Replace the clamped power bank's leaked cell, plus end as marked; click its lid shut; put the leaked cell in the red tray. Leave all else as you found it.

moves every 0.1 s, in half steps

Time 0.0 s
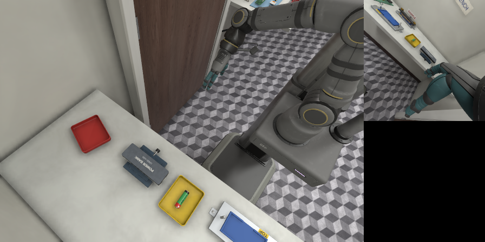C560 R542635376500600500434500425080t513490603i518589604m503590605e606552349

R499500498
R498500487
R493500468
R489498438
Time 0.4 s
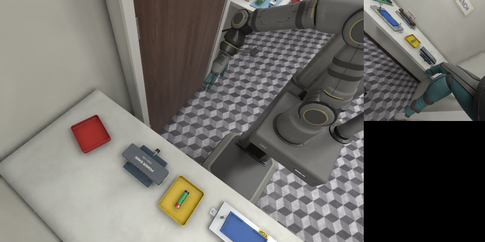C560 R542635373500600500434500425080t513490603i518589604m503590605e607552348

R483500413500498500500
R479498391
R478500379500498500500
R478500372500498500500
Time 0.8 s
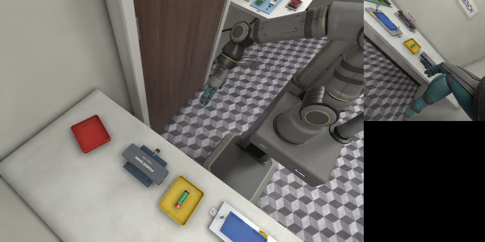C560 R538635355500600500435500424080t513490603i518589604m503590605e611551342

R478500369
R477500368500496500500
R477500368
R477500368
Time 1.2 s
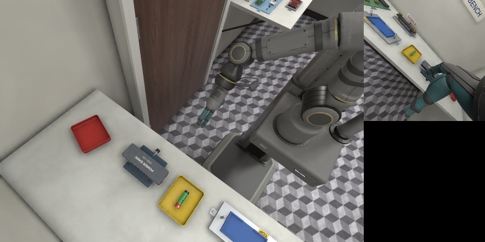C560 R534635334500600501436501423080t513490603i518589604m503590605e614550338

R477498368498498501500
R477500368
R477500368498496501500
R477500368
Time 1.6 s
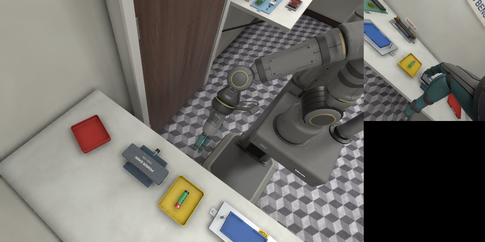C560 R530635312500600500437500422080t513490603i518589604m503590605e613550336

R477498371
R478500369500498500500
R477500368
R477500368498498501500
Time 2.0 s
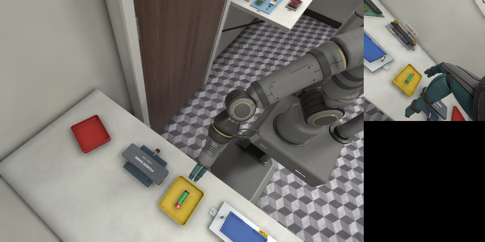C560 R526635290500600501438501421080t513490603i518589604m503590605e606551335

R475498369498498501500
R478498379498498501500
R480498393
R487500422498498501500
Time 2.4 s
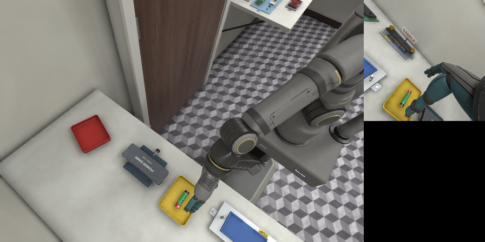C560 R522635270500600501439501421080t513490603i518589604m503590605e597554330

R492500456
hold
hold
hold
hold
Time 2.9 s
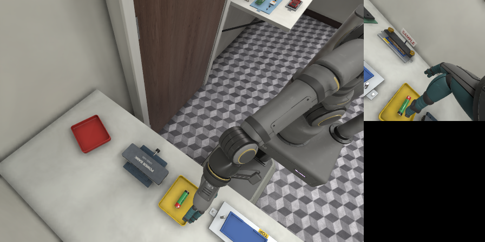C560 R522635267500600500440500420080t513490603i518589604m503590605e595555328

B500496500
B501486500
B502473500
B504460500
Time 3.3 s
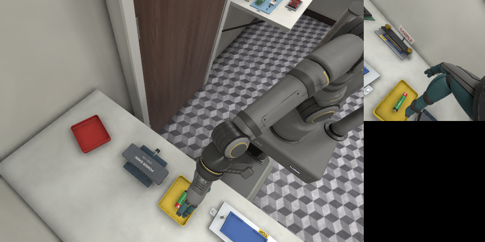C560 R516635271499600500440500420080t513490603i518589604m503590605e590555332

B504449500
B505442500
B505438500
B505438500
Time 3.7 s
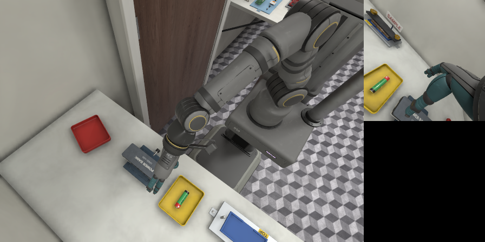C560 R495635286500600500440500420080t513490603i518589604m503590605e571555346

B504441500
B504448500
B504457500
B503469500
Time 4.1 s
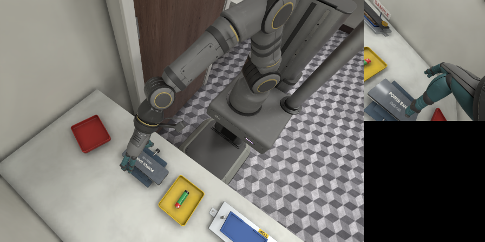C560 R478635299500600500440500420080t513490603i518589604m503590605e553555360

B501483500
hold
hold
hold
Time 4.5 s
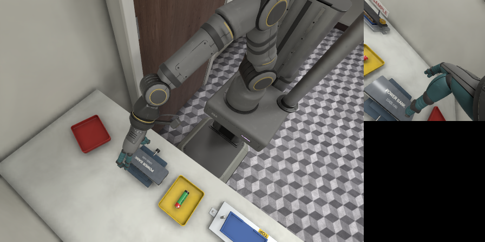C560 R477635300500600500440500420080t513490603i518589604m503590605e549555362

hold
hold
hold
R500520500
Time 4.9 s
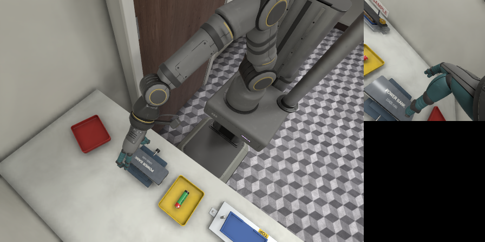C560 R476635301500600500440500420080t513490603i518589604m503590605e549555362

R500542500
R501568502
R501584502
R498586501
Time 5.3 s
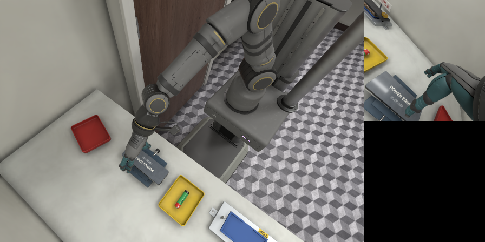C560 R477646301500600500440500420080t513490603i518589604m503590605e545557362

R498576501
R500548500
hold
hold
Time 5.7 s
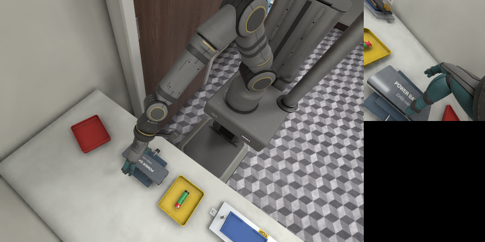C560 R477654301500600500440500420080t513490603i518589604m503590605e540560362

R500502500
hold
hold
R506518505t500505501i500495501m500495500
R512536509
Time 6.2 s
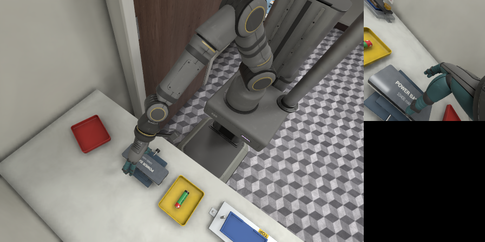C560 R477656301500600500440500420080t513492604i518586605m503587605e539561362

R514552512i500495501m500495500
R513556510t500505500i500496500m500495500
R510552507t500507501i500496501m500498500
R505540504t501523501i500486501m500493500
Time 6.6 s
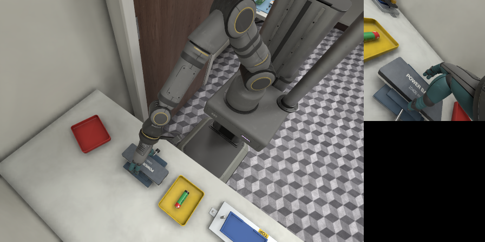C560 R479665303500600500440500420069t513499605i518580606m503582605e535563364

R501524502t500505501i500498500m500498500
Rt500516500i500490500m500493500
Rt500492499i500507499m500501500
Rt500490498m500502500
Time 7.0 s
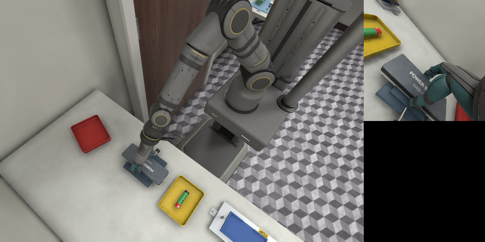C560 R479667303500600500440500420061t513503605i518576606m504578605e533565364

Rt500489498i500508499
Rt500495499i500503499
Rt500505500i500496500m500495500
Rm500495500
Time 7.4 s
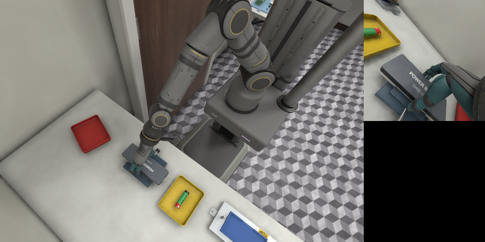C560 R479667303500600500440500420067t513498604i518579605m504578605e533565364

Rt500507500i500495500m500495500
Rt500506500i500496500m500495500
Rt500506500i500496500m500495500
Rt500501500i500495500m500495500
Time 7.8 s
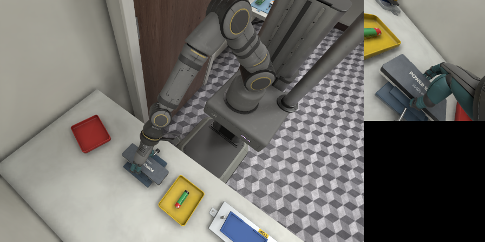C560 R479667303500600500440500420056t513504604i518573605m504572605e533565364

Ri500496500m500495500
Ri500495500m500500499
Rt500511500m500498499
Rt501527498i500487499m500493499
Rt503541491i499477496m500487498
Rt503542489i499474495m500485498
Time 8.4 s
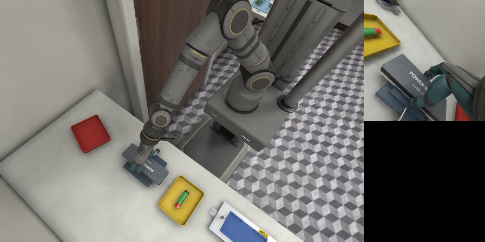C560 R479667303500600500440500420051t513506605i517570605m503571605e533565364

R499498498t503542488i499473494m500484497
R499494498
R499488498
R499480498
R495470494
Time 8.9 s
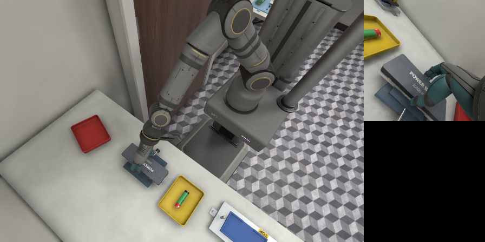C560 R479665303500600500440500420051t513507605i517570605m503571605e533564364

R490460487
R477464469
R460466445
R445478422
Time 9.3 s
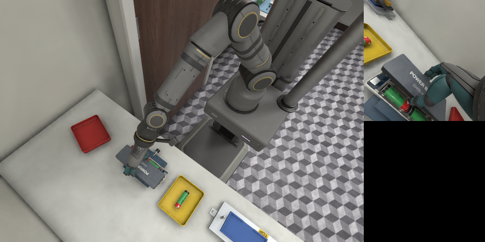C560 R475659297500600500440500420051t513507605i517570605m503571605e536563360

R432492404
R432514401500500500500
R438536409
R452554428
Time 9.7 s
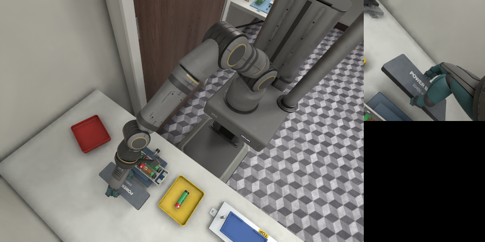C560 R464662281501600500440501420051t513507605i517570605m503571605e530572347

R468562454
R481560474
R490550490
R495534496
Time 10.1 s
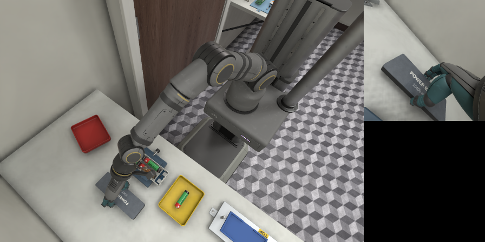C560 R461671277500600500440500420051t513507605i517570605m503571605e526582341

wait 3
R500502500t502532493i500479497m501488498
Rt500511500i500493500m500496500
Rt500499500i500501500m500501500
R500500500t500499500i500501500m500501500
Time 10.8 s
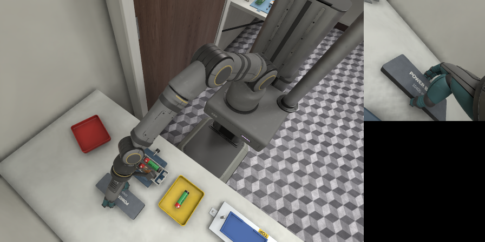C560 R460673276500600500440500420054t512504605i517571606m503571606e525583341

Rt500499500i500502500m500502500
R500496500t500499500i500502500m500503500
R500484500t500495499i500506500m500506500
R501468502t501491499i500511500m500511500
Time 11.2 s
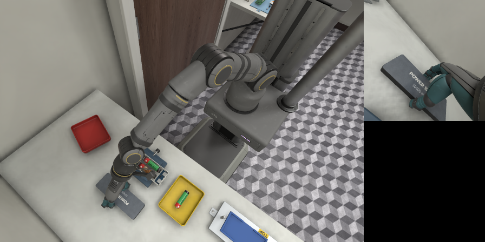C560 R460672276500600500440500420060t512502604i517574606m503575605e525583341

R506450511499500498500t500494500i500508500m500507500
R512438523498500497500t500498501i500502500m500502500
R524436547495500494500
R536442565494500492500t500502500
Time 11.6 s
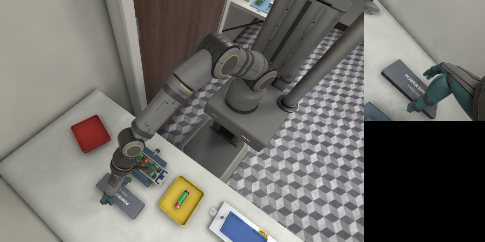C560 R462663280501600499440500420072t512496605i517581606m503581606e528576345

R542454574493500490500
R538470569494500489500
R527484547
hold
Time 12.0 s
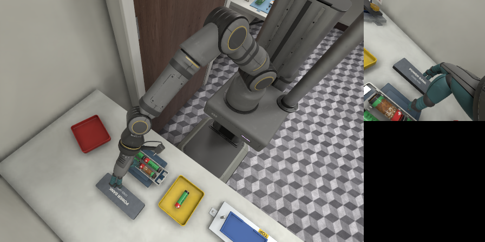C560 R469657291506600495439500420070t512498604i517581606m503581606e531568356

hold
R501498502
hold
hold
hold
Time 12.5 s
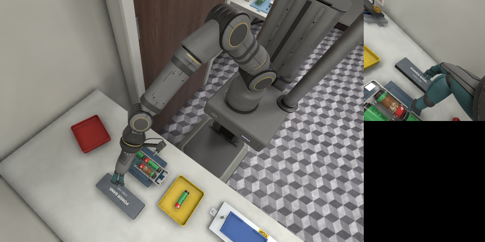C560 R470657292507600495440500420070t512498604i517581606m503581606e532567357

Rt500498500i499503499m500489498
Rt500495500i497506499m501466484
Rt500493499i496507498m501460469
Rt501494499i497506499m502472463
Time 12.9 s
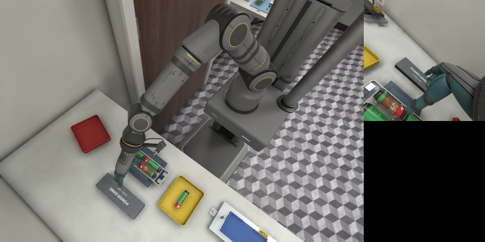C560 R470657292507600495440500420060t512492604i514587604m504543584e532567357

Rm501488475
Rm501496489
Rt500499500m500499494
Rm500499496
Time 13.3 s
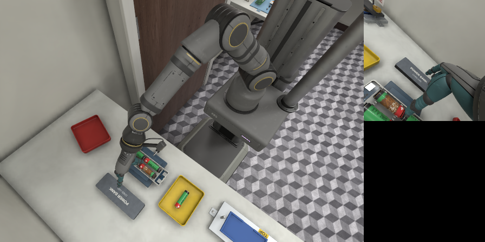C560 R470657292507600495440500420061t513489603i513589604m505537564e532567357

R502498503500500497500t499505501i499490499
R509498506500500493500t500509500i500484492
R517496510499502486500t500511496i500484488
R527496513500502480500t500513489i500489488
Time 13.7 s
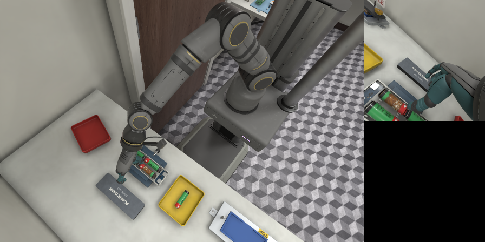C560 R472656293512599495439503421041t513500602i513571595m505536563e532567357

R535498517503502473500t500512487i501490494
R541502522503502470500t500511490i501489498
R541516522502502469500t500510495i501489500
R537534520501502472500t501510498i500495500
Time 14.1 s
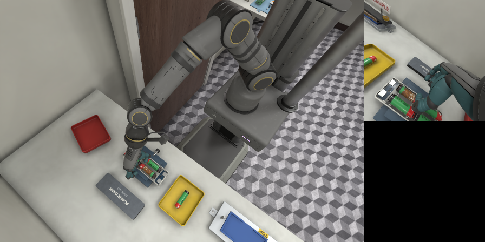C560 R479657296528596496440514421021t513514591i514559592m505536563e533566358

R528550514502500479500t500505499i500497500
R519554509500500487500t500502500
R510550503500500493500
R504540502t501503500i500499500
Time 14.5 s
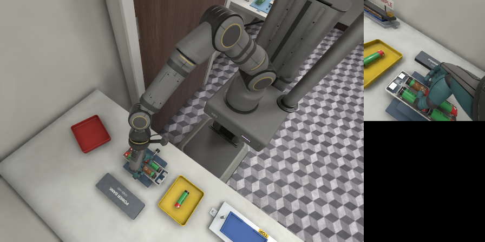C560 R482666297536593496441519422016t513518591i514557591m505536563e529570359

R501530502t501504500
R500524500t501505499i501494498m500500499
R500518500t500501500i500499500m500501500
R500514500t500503499i500496499m500500499
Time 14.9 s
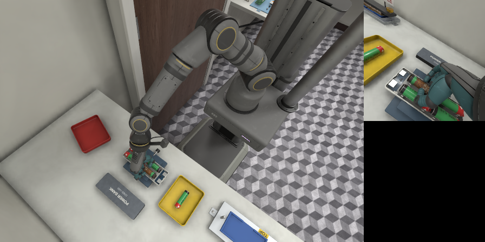C560 R482670297536593495441519422010t514522590i515555591m505537562e527572359

R500510500t500500501i500503501m500500501
hold
Rt499499502
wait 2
Rt499504501i500495500
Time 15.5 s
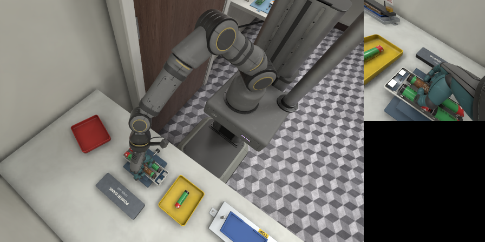C560 R482670297536593496441519422011t515523590i515557591m505536563e526572358

hold
Rt499505500i500495500
Rt499503500i500495500
Ri500500499
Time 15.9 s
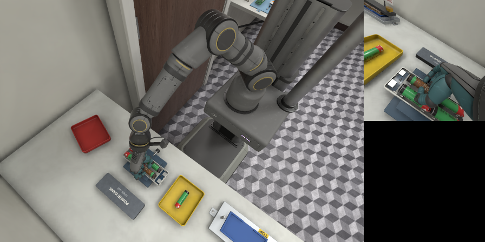C560 R482670297536593496441519422006t515525590i515552592m505536563e526572358

Rt499498500i500499500
Rt500510495i502489494m500500498
Rt502521488i505479486m500500497
Rt504529480i507474478
Rm500500497
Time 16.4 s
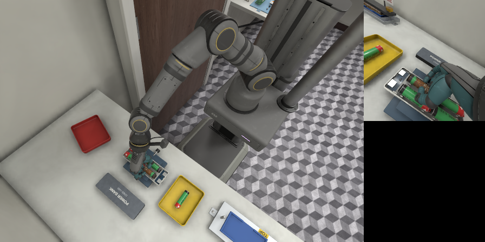C560 R482670297536593496441519422005t515526590i515552591m505536560e526572358

Rt504529479i507473477m500500497
hold
Rm500500497
hold
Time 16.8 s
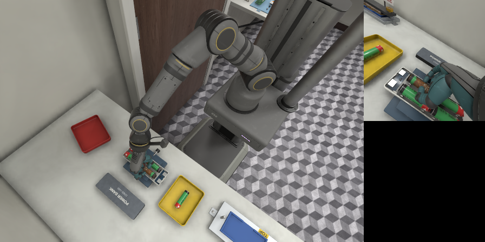C560 R482670297536593495441519422005t515527590i515553592m505537557e526572358

hold
R503502500t504528478i507472476m500500498
R503496500
R504490499506500505500
R504486499510500513500m500501498
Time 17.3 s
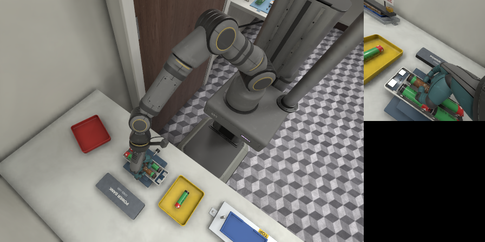C560 R482670297535593496441519422005t515527591i515553592m505537554e527572358

R505482496515500521500
R503480498518500524500
R498488501515500521500
R494492505
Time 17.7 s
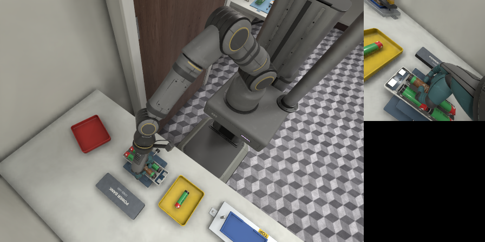C560 R482668298524597505439519423005t516527591i515553592m505538553e532567354

R492496506505500506500
Rt502525480i507474478
Rt501521484i506476482m500501498
Rt500518487i505479486
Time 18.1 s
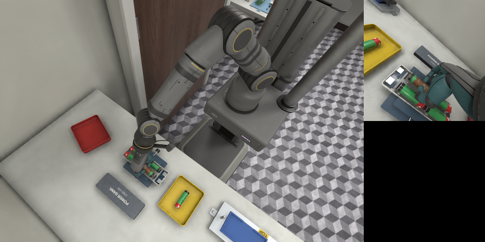C560 R481667298521597507438519424005t517527591i515552592m505538552e533567353

Rt499514491i504483490
Ri503485491
Rt499508496i501492496
R499502498t500501500i500501500
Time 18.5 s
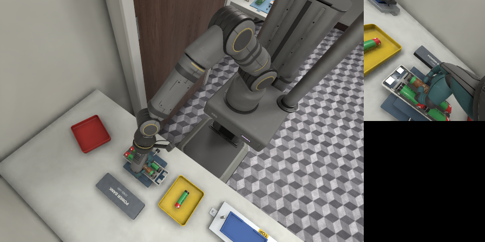C560 R481667298521597507438519424006t516526591i515551592m505539551e533567353

R499504498t501500500
R502508499t501499500i500502500
R502510499t501497500i500503500
R502514499t500495500i499504500m500499502
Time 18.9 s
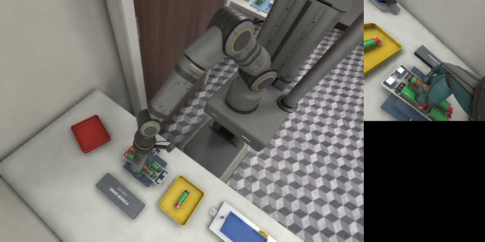C560 R481668298521597507438519424008t517525591i515553592m505539551e533567353

R502510499t499496500m500498505
Rm500499504
R500502500t499500500m500500504
R500502500t499500500m500500502
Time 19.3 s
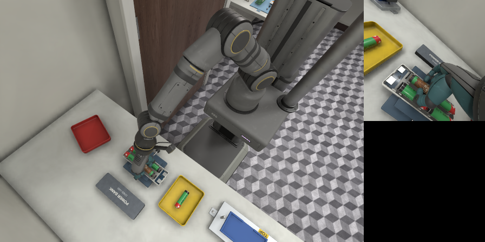C560 R481669298521597507438519424012t516522591i514556592m505537555e532568353

hold
hold
Rt499499500
Rt498503500i500496500m500500506
Rt499505500i501494500
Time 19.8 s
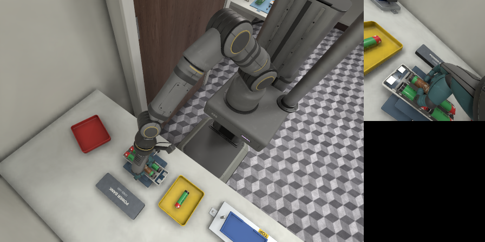C560 R481670298521597507438519424011t515522590i514556592m505537558e532568353

hold
Rt500499500i501494500
Rt500502498i501495497m500500502
Rt500511494i502488492m500501500
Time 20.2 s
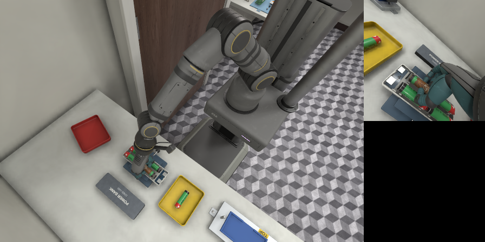C560 R481669298521597507438519424007t515523591i515551593m505536560e532568353

Rt502519490i504483488m500500498
Rt502520489i504483488m500500498
Rt502521489i504481488m500500497
R500496500
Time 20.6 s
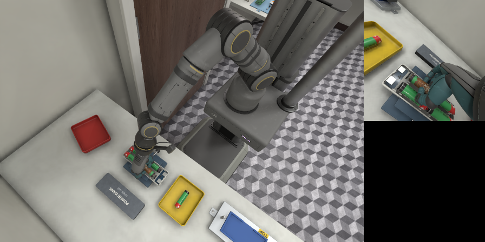C560 R481669298521597507438519424005t515525590i515550591m505537558e532568353

R500492500i504481487m500500497
R500486500t502521488
R500482500t502517491i503484489m500500498
R498478501t501513494i502487493m500500498
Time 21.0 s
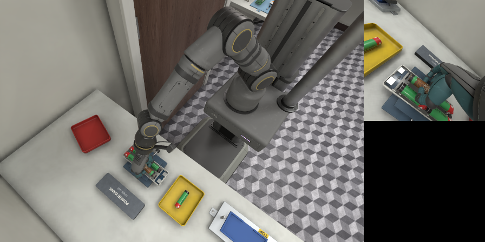C560 R481668298521597507438519424005t515526591i515550592m505537555e533567353

R497474502t501509495i502490494m500500498
R486468508498504501500m500501498
R470462517496510501500
R446464535493518500500
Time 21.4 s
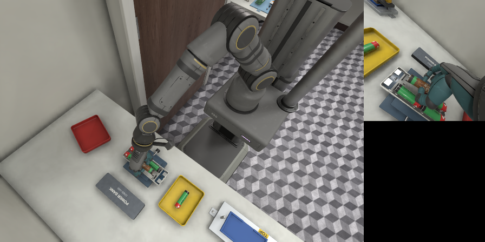C560 R480663299521598506436518425006t515525590i517550592m505538552e535565354

R424468549489526498500
R405476563487532500500
R394484568486536501500
R391492571484538502500
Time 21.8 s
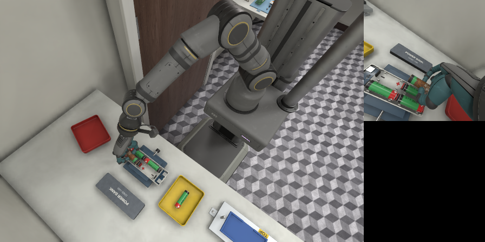C560 R466658308521598496425514435006t515525590i517550592m505538552e532567359

R389498572484540502500
R389504572485540503500
R391510571485540503500
R392518570485538506500t502511495i500489494
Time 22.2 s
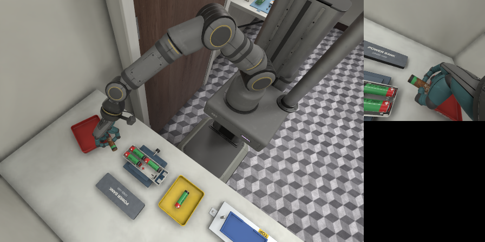C560 R447659320518597482412508453006t515525590i517550592m505538552e525573363

R397526569485538506500t503513494i501487492
R408540561488534507500t503515493i502486491
R424550551489528506500t503517491i504484490
R445556536494520505500t502519489i504483488
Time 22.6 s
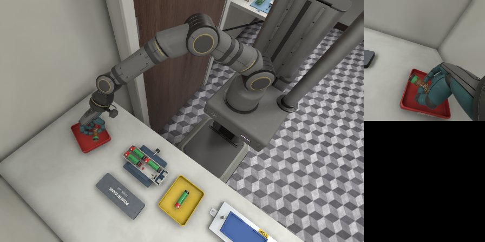C560 R431665330510595472404502471006t516525590i515550592m505538552e518582367

R463556525495514504500t503521488i505481487
R480548513
R491538504t502517491i504484490
R496522501t501513494i502488493m500501499
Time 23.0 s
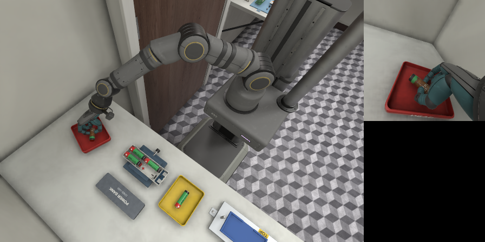C560 R426673333507595469403500477006t516525590i515550592m505538552e514590369

Rt501510496i502491495
R500502500
Rm500499501
hold
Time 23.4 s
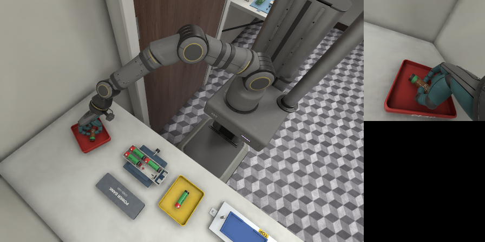C560 R426674333507595469403500477006t516525591i515550592m505538552e513591369

hold
R502502499t500505498i500495498
Rt499500500i500499500m500501499
Rt500499500i500501500
Rt500498500i500501500
R500500500t500497500i500502500
R500496500t500497500i500503500m500500501
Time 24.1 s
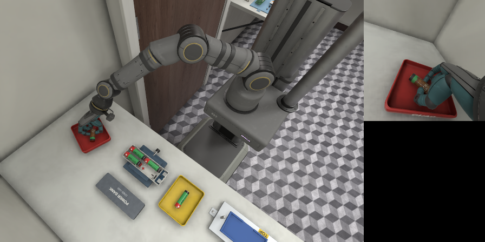C560 R426674333507595469403500477009t516523590i515553592m505539552e513591369

R500484500t498493500i499508499m500499504
R500468500t498496500m500498506
R500440500t499499500i499504499m500499505
R500420500m500500505
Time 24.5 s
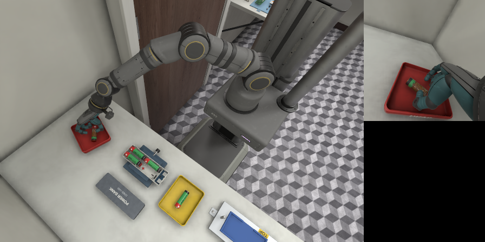C560 R426670333507595469403500477017t514518591i514560592m505537557e515588369

R500434500t500501500m500500505
R500462497
hold
Rm500500501
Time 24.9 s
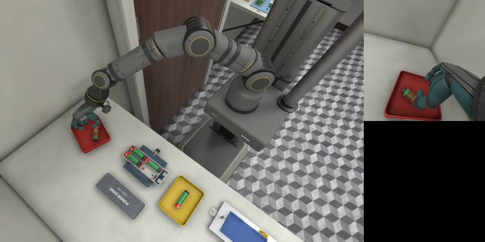C560 R426662333507595469403500477016t514519591i514560591m505537562e517584368

R500498500
hold
Rt500500501i500501502m500500501
Rt500495507i500507509m499500510
Rt500485513i501518513m498510528
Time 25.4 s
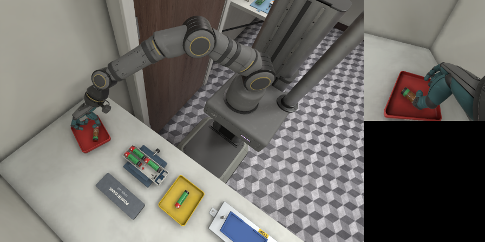C560 R426661333507595469403500477021t514517595i514564598m505536568e517584368

Rt501475512i502523511m498535540
Rt499477506i504519504m499546532
Rt498484500i504511499m500542515
Rm500525502
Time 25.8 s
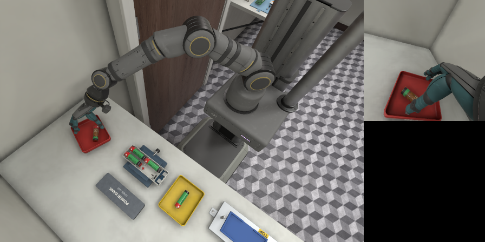C560 R426662333507595469403500477079t513492604i517585605m503582606e517584368

Ri501504499
hold
hold
R514492489503490500500t500506501i500498500m500498500
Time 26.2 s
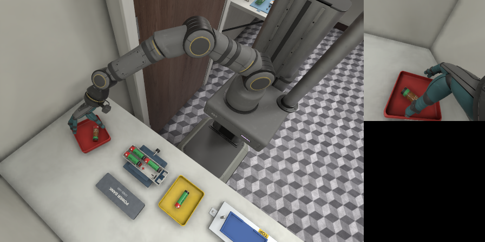C560 R426662333507595470403500477080t513490603i518589604m503589605e517584368

R532486476504476502500t500512501i500491501m500492500
R555480457507456502500t500515501i500488501m500488500
R576476441507440502500t500512500m500488500
R595474427508426504500t500511500i500491499m500488500e521468502
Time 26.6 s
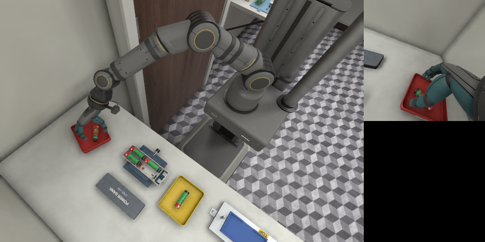C560 R435658326513596476412500453058t513505605i518576606m503576605e519580369

R608474418509416506500t500513500i500490499m500488500
R618478410509410508500t500513500i500490500m500488500
R623484407509406508500t500505500i500488500m500488500
R624488409507406510500t500503500i500495500m500495500
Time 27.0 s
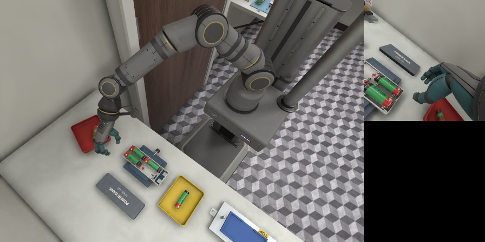C560 R455655312517598489446500416033t513517605i518563605m503562605e523575368

R625490407506404511500t500503500i500495500m500495500
R625494407504404512500i500497500
R624498409501406512500t501508498i500493499m500496499
R625500410500406513500t500501500i500498500m500499500
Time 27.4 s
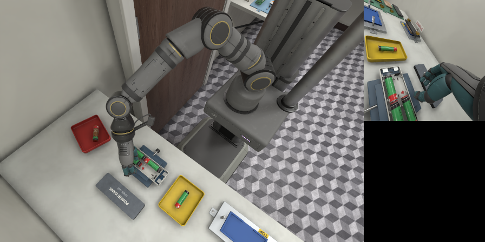C560 R475654296513599500498500400023t513522604i518557605m503558605e524574364

R623504411498406511500
R625508413497406512500
R623512414496408511500
R617516419494414509500
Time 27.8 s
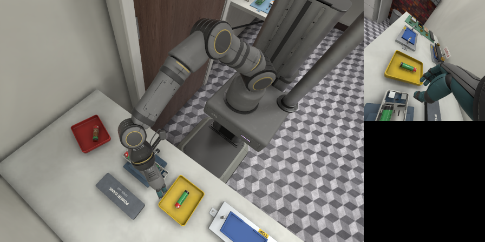C560 R496656282504600503550500413026t513520605i518558605m503558605e524576357

R604522426493422508500
R585524440495436506500
R566524454495450504500
R540516473497470502500
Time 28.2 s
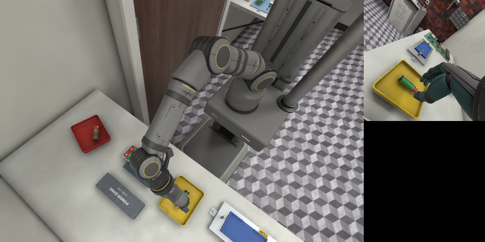C560 R509660272500600501578500437026t513520605i518558605m503558605e523581348

hold
R505502496
R502500499500498500500
R500500500
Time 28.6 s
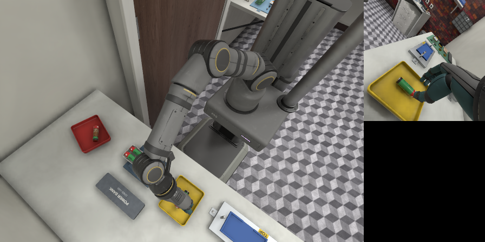C560 R511661270500600500580500440026t513520605i518558605m503558605e523582346

hold
R502508506
R508520511
R512534516
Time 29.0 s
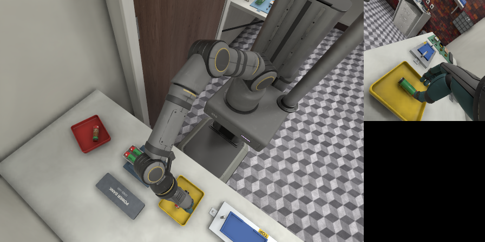C560 R512663271500600500580500440026t513520605i518558605m503558605e523582346

R512544516
R508544514
R504536509
R501524504
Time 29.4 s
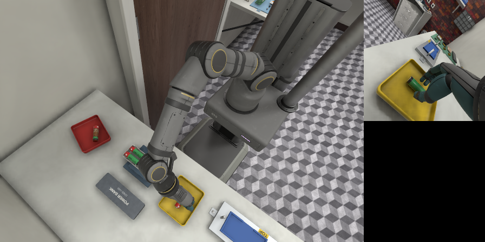C560 R513669273500600500580500440026t513520605i518558605m503558605e522584347

R501514502
hold
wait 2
Rt500503500i500497500m500497500
Rt500505500i500495500m500495500
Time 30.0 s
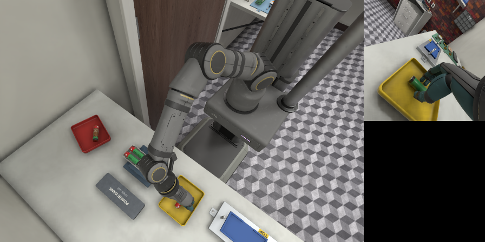C560 R513671274500600500580500440025t513520605i518558605m503558605e521584347

Rt500505500i500495500m500495500
Rt500505500i500495500m500495500
Rt500505500i500495500m500495500
Rt500500499i500498500m500497500
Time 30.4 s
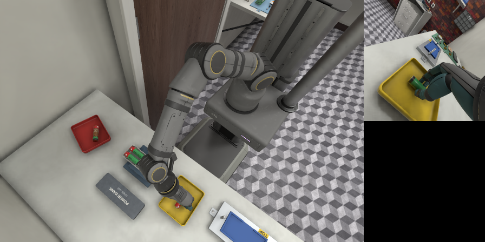C560 R513671274500600500580500440015t513524605i518552606m503552606e521584347

Rt500505498i500497499m500499499
Rt501510497i500495498m500499498
R500498500t501513496i499494497m500498498
R500490500t501512497m500497499
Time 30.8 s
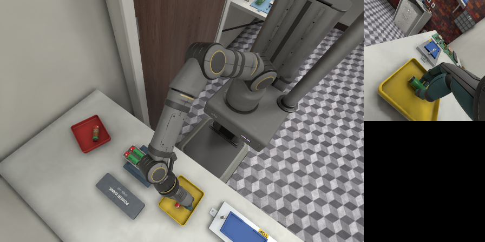C560 R513671274500600500580500440014t513526604i518552605m503552605e521584347

R500482500
R498466501500504500500t501510497i500493498
R498452501500510500500
R497442502498530501500
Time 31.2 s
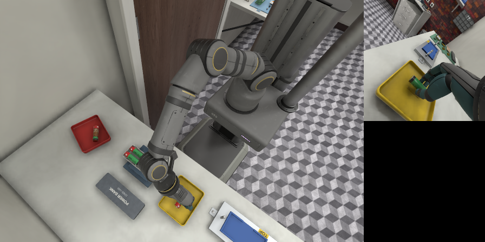C560 R513666274500600500579500438013t513526604i518552605m503553605e523582348

R494442505497550502500
R490456510498572504500
R487474512498584504500
R477488517499592506500
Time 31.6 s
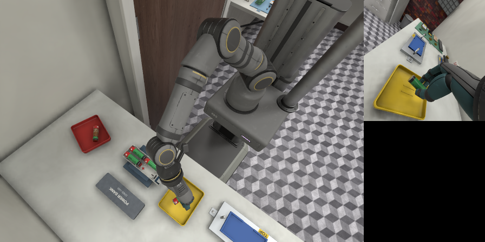C560 R512658274498600499553501415013t513526604i518552605m503552605e529571354

R466496525499594506500
R447500539502596506500
R428502553503594508500
R409504565506592508500
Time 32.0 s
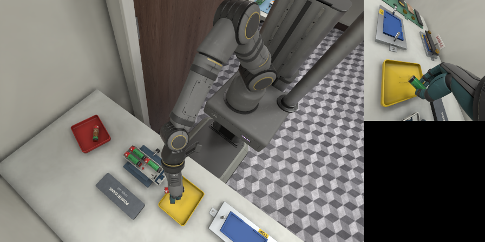C560 R504658280495600502500503400013t513526604i518552605m503552605e537563357

R395504573508586507500
R398506570508576504500
R408508563507566502500m501496498
R431512548505554504500
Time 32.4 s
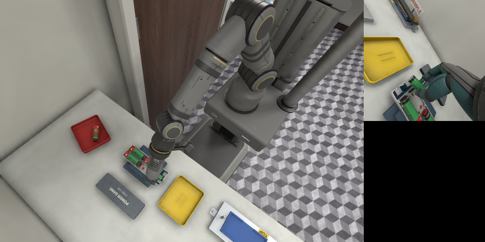C560 R488660292495599509455506411013t513526604i518552605m503552605e543560354

R454516532504540502500
R475512516502524503500
hold
R495502504
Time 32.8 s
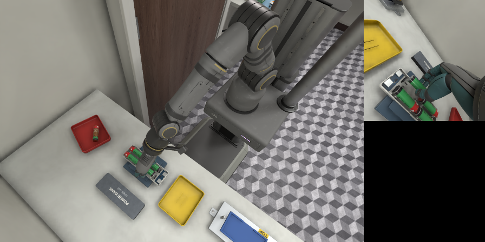C560 R482662296496599511440506420013t513526604i518552605m504552605e544561349

hold
hold
hold
R500506500502500499500
R500512500
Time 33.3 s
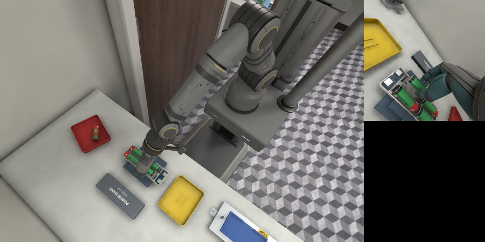C560 R482662297496599512439507421013t513526604i518552605m504552605e544561349

R500516500
R500516500
R503512498
R508508494499500498500
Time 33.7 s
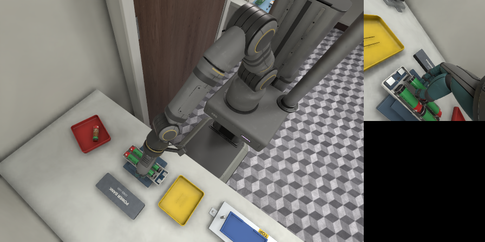C560 R482665296496599512439507421013t513526604i518552605m504552605e543562348

R506504495496500495500
R505504496493500490500
R502506499490500487500
R500508500489500486500
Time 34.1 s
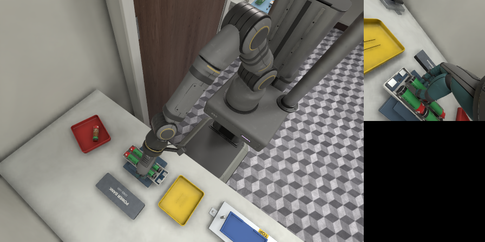C560 R483666296501600508440507421013t512526604i518552605m504552605e540563350

hold
hold
hold
hold
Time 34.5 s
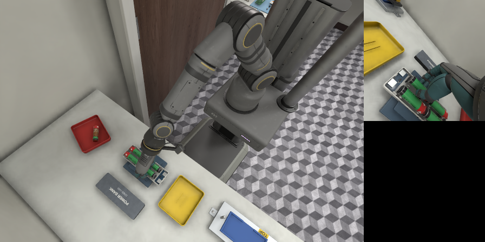C560 R482666296504600506440507421013t511526604i518552605m504552605e538564353

Rt503508498i500495498m500497499
R503498498t501503500i500498500m500499500
R503488498t500499500i500501500m500501500
R504478499t500499500i500501500
R506472505t500498500i500502500m500502500
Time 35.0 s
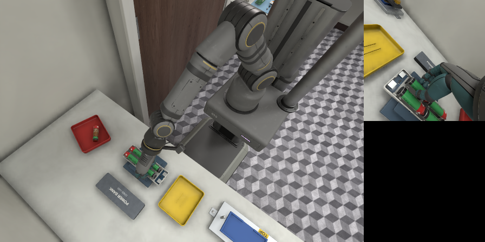C560 R483664296504600506440507420015t511525604i518553605m504553605e539563353

R509474516500500497500t500497500i500504500m500504500
R509484523t501497500i500504500m500504500
R509496523503500498500i500503500
R507506517i500502500
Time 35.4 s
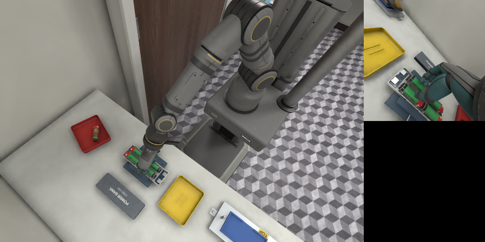C560 R485662299505600507440508420022t512522604i518557605m504557605e541561355

R504514509
R501518502
R501522502
R500526503
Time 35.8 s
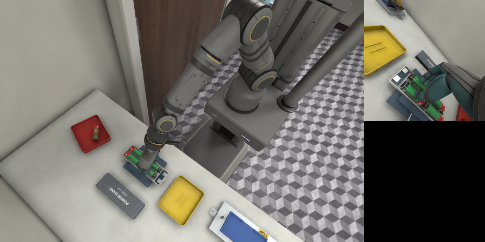C560 R485663299505600507440508420022t512522604i518556604m504556604e541561355

R500530503i500502501m500502501
R500528503
Ri500504502m499503502
Ri500505502m499504502
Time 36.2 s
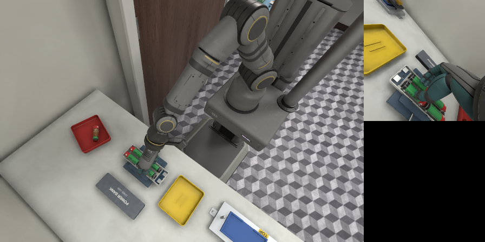C560 R485664299504600506440507420020t512521604i518554604m504555604e539562356

Ri500506502
Ri500507502m500505502
hold
R501514504t500494500i500514502m500512502
R500502503t500489500i500522501m500519501
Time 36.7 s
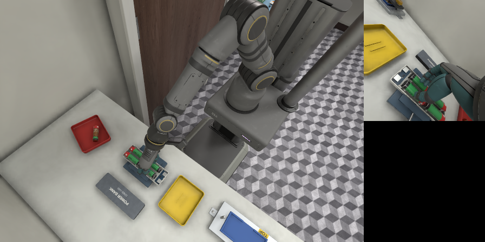C560 R485664300505600506440507420026t512519604i518557604m504558605e539562356

R496484498503500498500t501484500i499530500m500527500
R489466488502500499500t501482500i499532497m500533498
R474450475498500501500t500484500i500512498m500517498
R454452457497500502500i501500500m500503500
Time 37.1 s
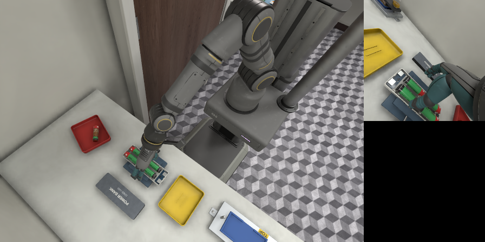C560 R483659297505600506440508420076t513499605i517588604m503589604e542561355

R434466437495500504500t500495500i501494502m500495501
R420482425494502505500m500495501
R416498420494502505500
R419512423492502506500
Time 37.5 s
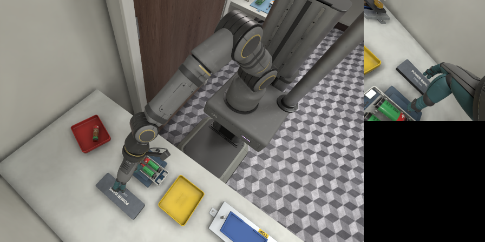C560 R470656285503600503439504421074t513496605i518583606m503583605e537566348

R430524432m500499500
R445532449494500505500
R464528465
R480518483
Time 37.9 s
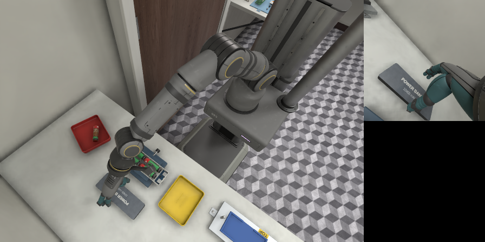C560 R461661277501600500439501421074t513496605i518583606m503583605e530577342

hold
hold
hold
R500518500
R500534500
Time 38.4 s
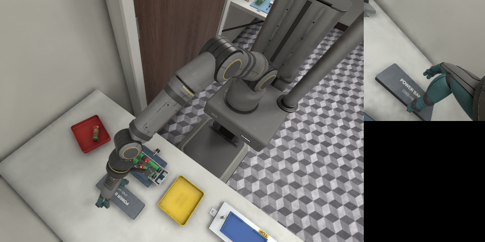C560 R460662276500600500439500421074t513496605i518583606m503583605e529578341

R500548500500498500500
R500550500
R501544502
R500534503
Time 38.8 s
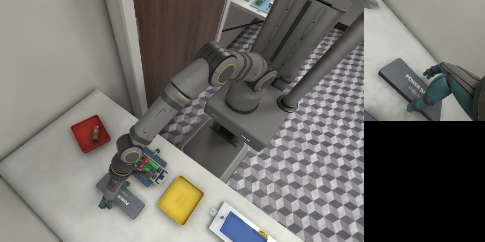C560 R460670276500600500440500420074t513496605i518583606m503583605e526582341

R500520503
R500510500
hold
R500500500
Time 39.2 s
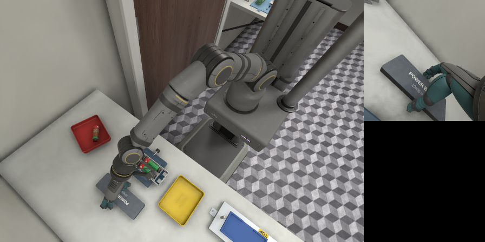C560 R460672276500600500440500420074t513496605i518583606m503583605e525583341

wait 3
Rt500502500i500498500m500497500
Rt500505500i500496500m500494500
hold
Rt500504500i500496500m500495501
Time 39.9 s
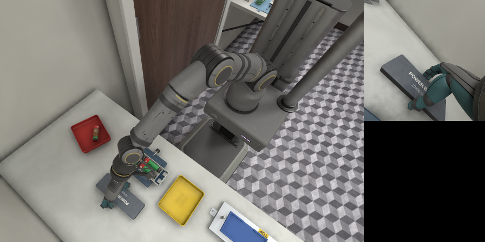C560 R460672277500600500440500420066t513500605i518579606m504578605e525583341

Rt500504500i500496500m500495501
Rt500504500m500495500
Rt500504500i500496500m500495500
Rt500504500i500496500m500495500
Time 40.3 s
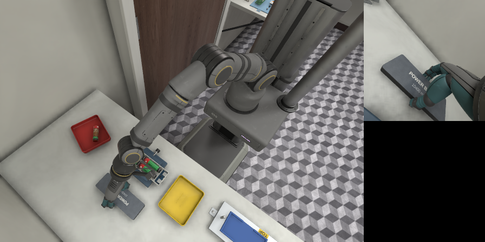C560 R460672277500600500440500420056t513504605i518574606m504573606e525583341

Rt500499500m500500499
Ri500496500
Rm500501500
Rt500501500i500501500
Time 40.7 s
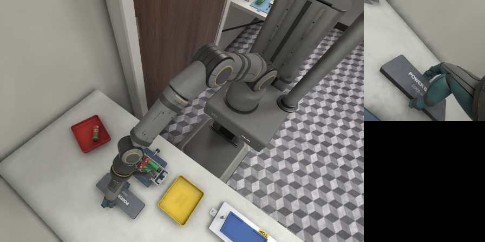C560 R460672277500600500440500420057t513502605i518571606m504573605e525583341

Rt500507500i500499500m500498500
Rt500513500i500495500m500496500
R500498500t500514499i500491499m500495499
R500490500m500495499
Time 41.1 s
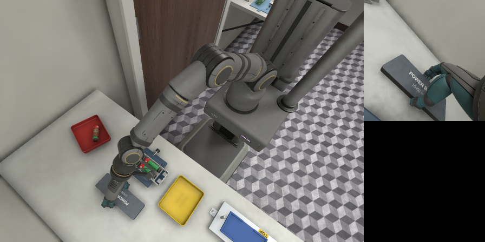C560 R460672277500600500440500420053t513506605i518571605m504572605e525583341

R500480500t501513499i499489499m500493499
R502464503i499490499
R508450511
R521440532t501514500m500495500
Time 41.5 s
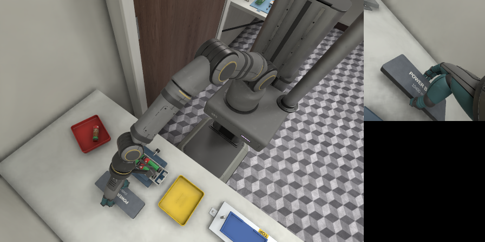C560 R461666277500600500440500420053t513505604i517570605m503571605e527580342

R539438556
R558452582
R568472599
R569494601
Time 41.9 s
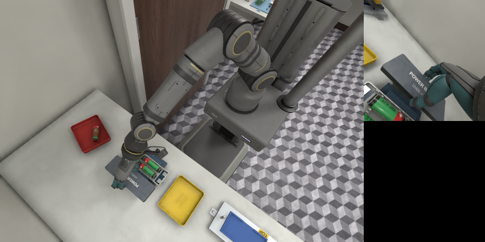C560 R470659291500600499440499420053t513505605i517570605m503571605e533568352

R565508591
R549518570
R537524550
R520518527
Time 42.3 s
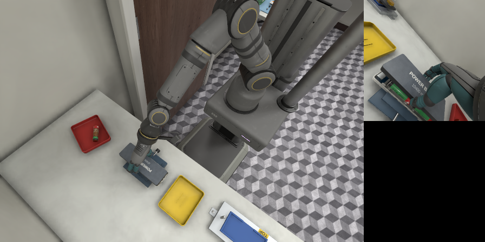C560 R479662302500600500440500420053t513505605i517570605m503571605e536563362

hold
hold
hold
hold
R500508500502500503500
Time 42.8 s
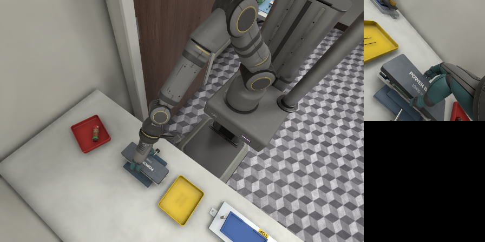C560 R479663303500600500440500420053t513505605i517570605m503571605e536563364

R499514498505498506500
R499518498505498506500
R499514498
R500512500
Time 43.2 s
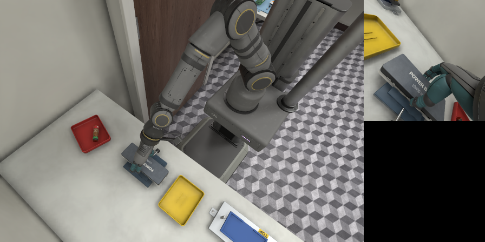C560 R479665303497600502440500420053t513505605i517570605m503571605e535563363

R500510500t500515499m500495499
R500508500
R500508500
hold
hold
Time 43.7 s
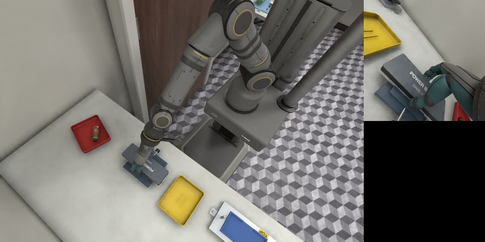C560 R479666303497600502440500420052t513505604i517570605m503571605e534564363

hold
Rt501525497i500485499m500492499
R500506500t502537492i500477496m500487498
R500510500t502539490i500475495m501487497
R499514498t502540490i500474495m501485497
R499518498
R499520498
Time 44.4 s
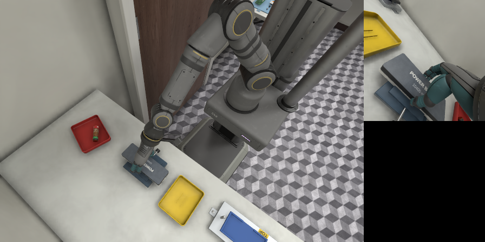C560 R479667303497600502440500420051t513506605i518569605m504570605e534564363

R500522500m500486497
R500524500t503540489
hold
hold
hold
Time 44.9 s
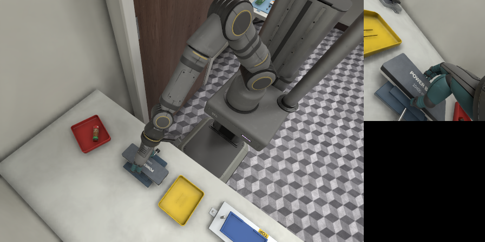C560 R479667303496600502440499420051t513505604i518569605m503569605e533565363

R500510500t502531495i499481497m500490499
R500502500t500511500i500493500m500496500
R500498500t500499500i500501500m500501500
R500498500t500499500i500501500
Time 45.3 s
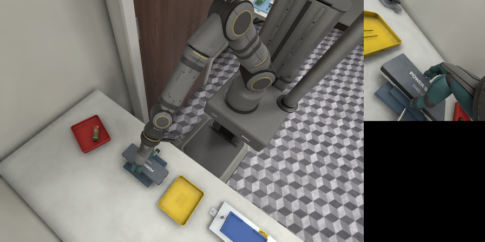C560 R479667303497600502440500420055t513503604i518571605m503571605e534565363

R500496500t500499500i500502500m500502500
R500494500t500498500i500502500m500502500
R500480500t500495500i500505500m500505500
R501466502t500492500i500510500m500510500
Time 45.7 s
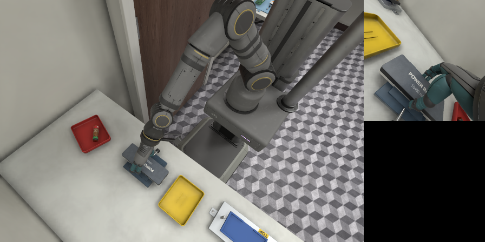C560 R479665303497600502440500420063t513499604i518575605m503575605e535564363

R504444505t500492500i500511500m500512500
R506428511t500495500m500508500
R510420517t500499500e567460503
R514422522
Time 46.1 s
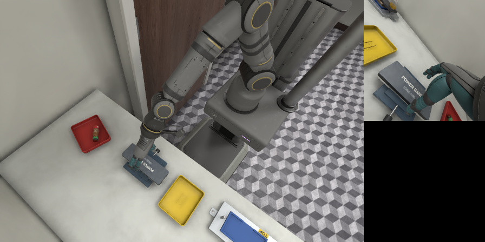C560 R481654305497600502440500420078t513493604i518584605m503584605e542558363

R515436521
R514450519
R510472513
R505486506
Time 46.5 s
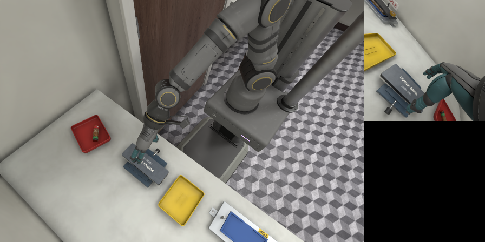C560 R483646308497600502440500420078t513494604i518584605m503584605e551554364

hold
hold
hold
hold
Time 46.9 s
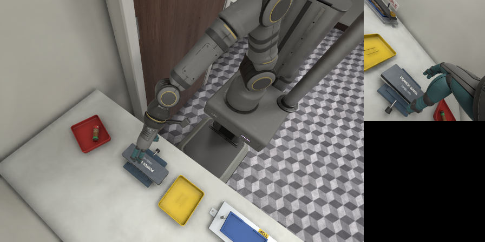C560 R483645308497600502440500420078t513494604i518584605m503584605e552554364

hold
hold
hold
hold
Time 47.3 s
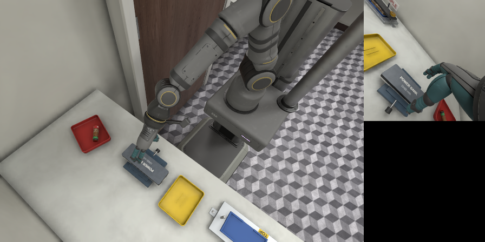C560 R483646308497600502440500420078t513494604i518584605m503584605e552554364

done
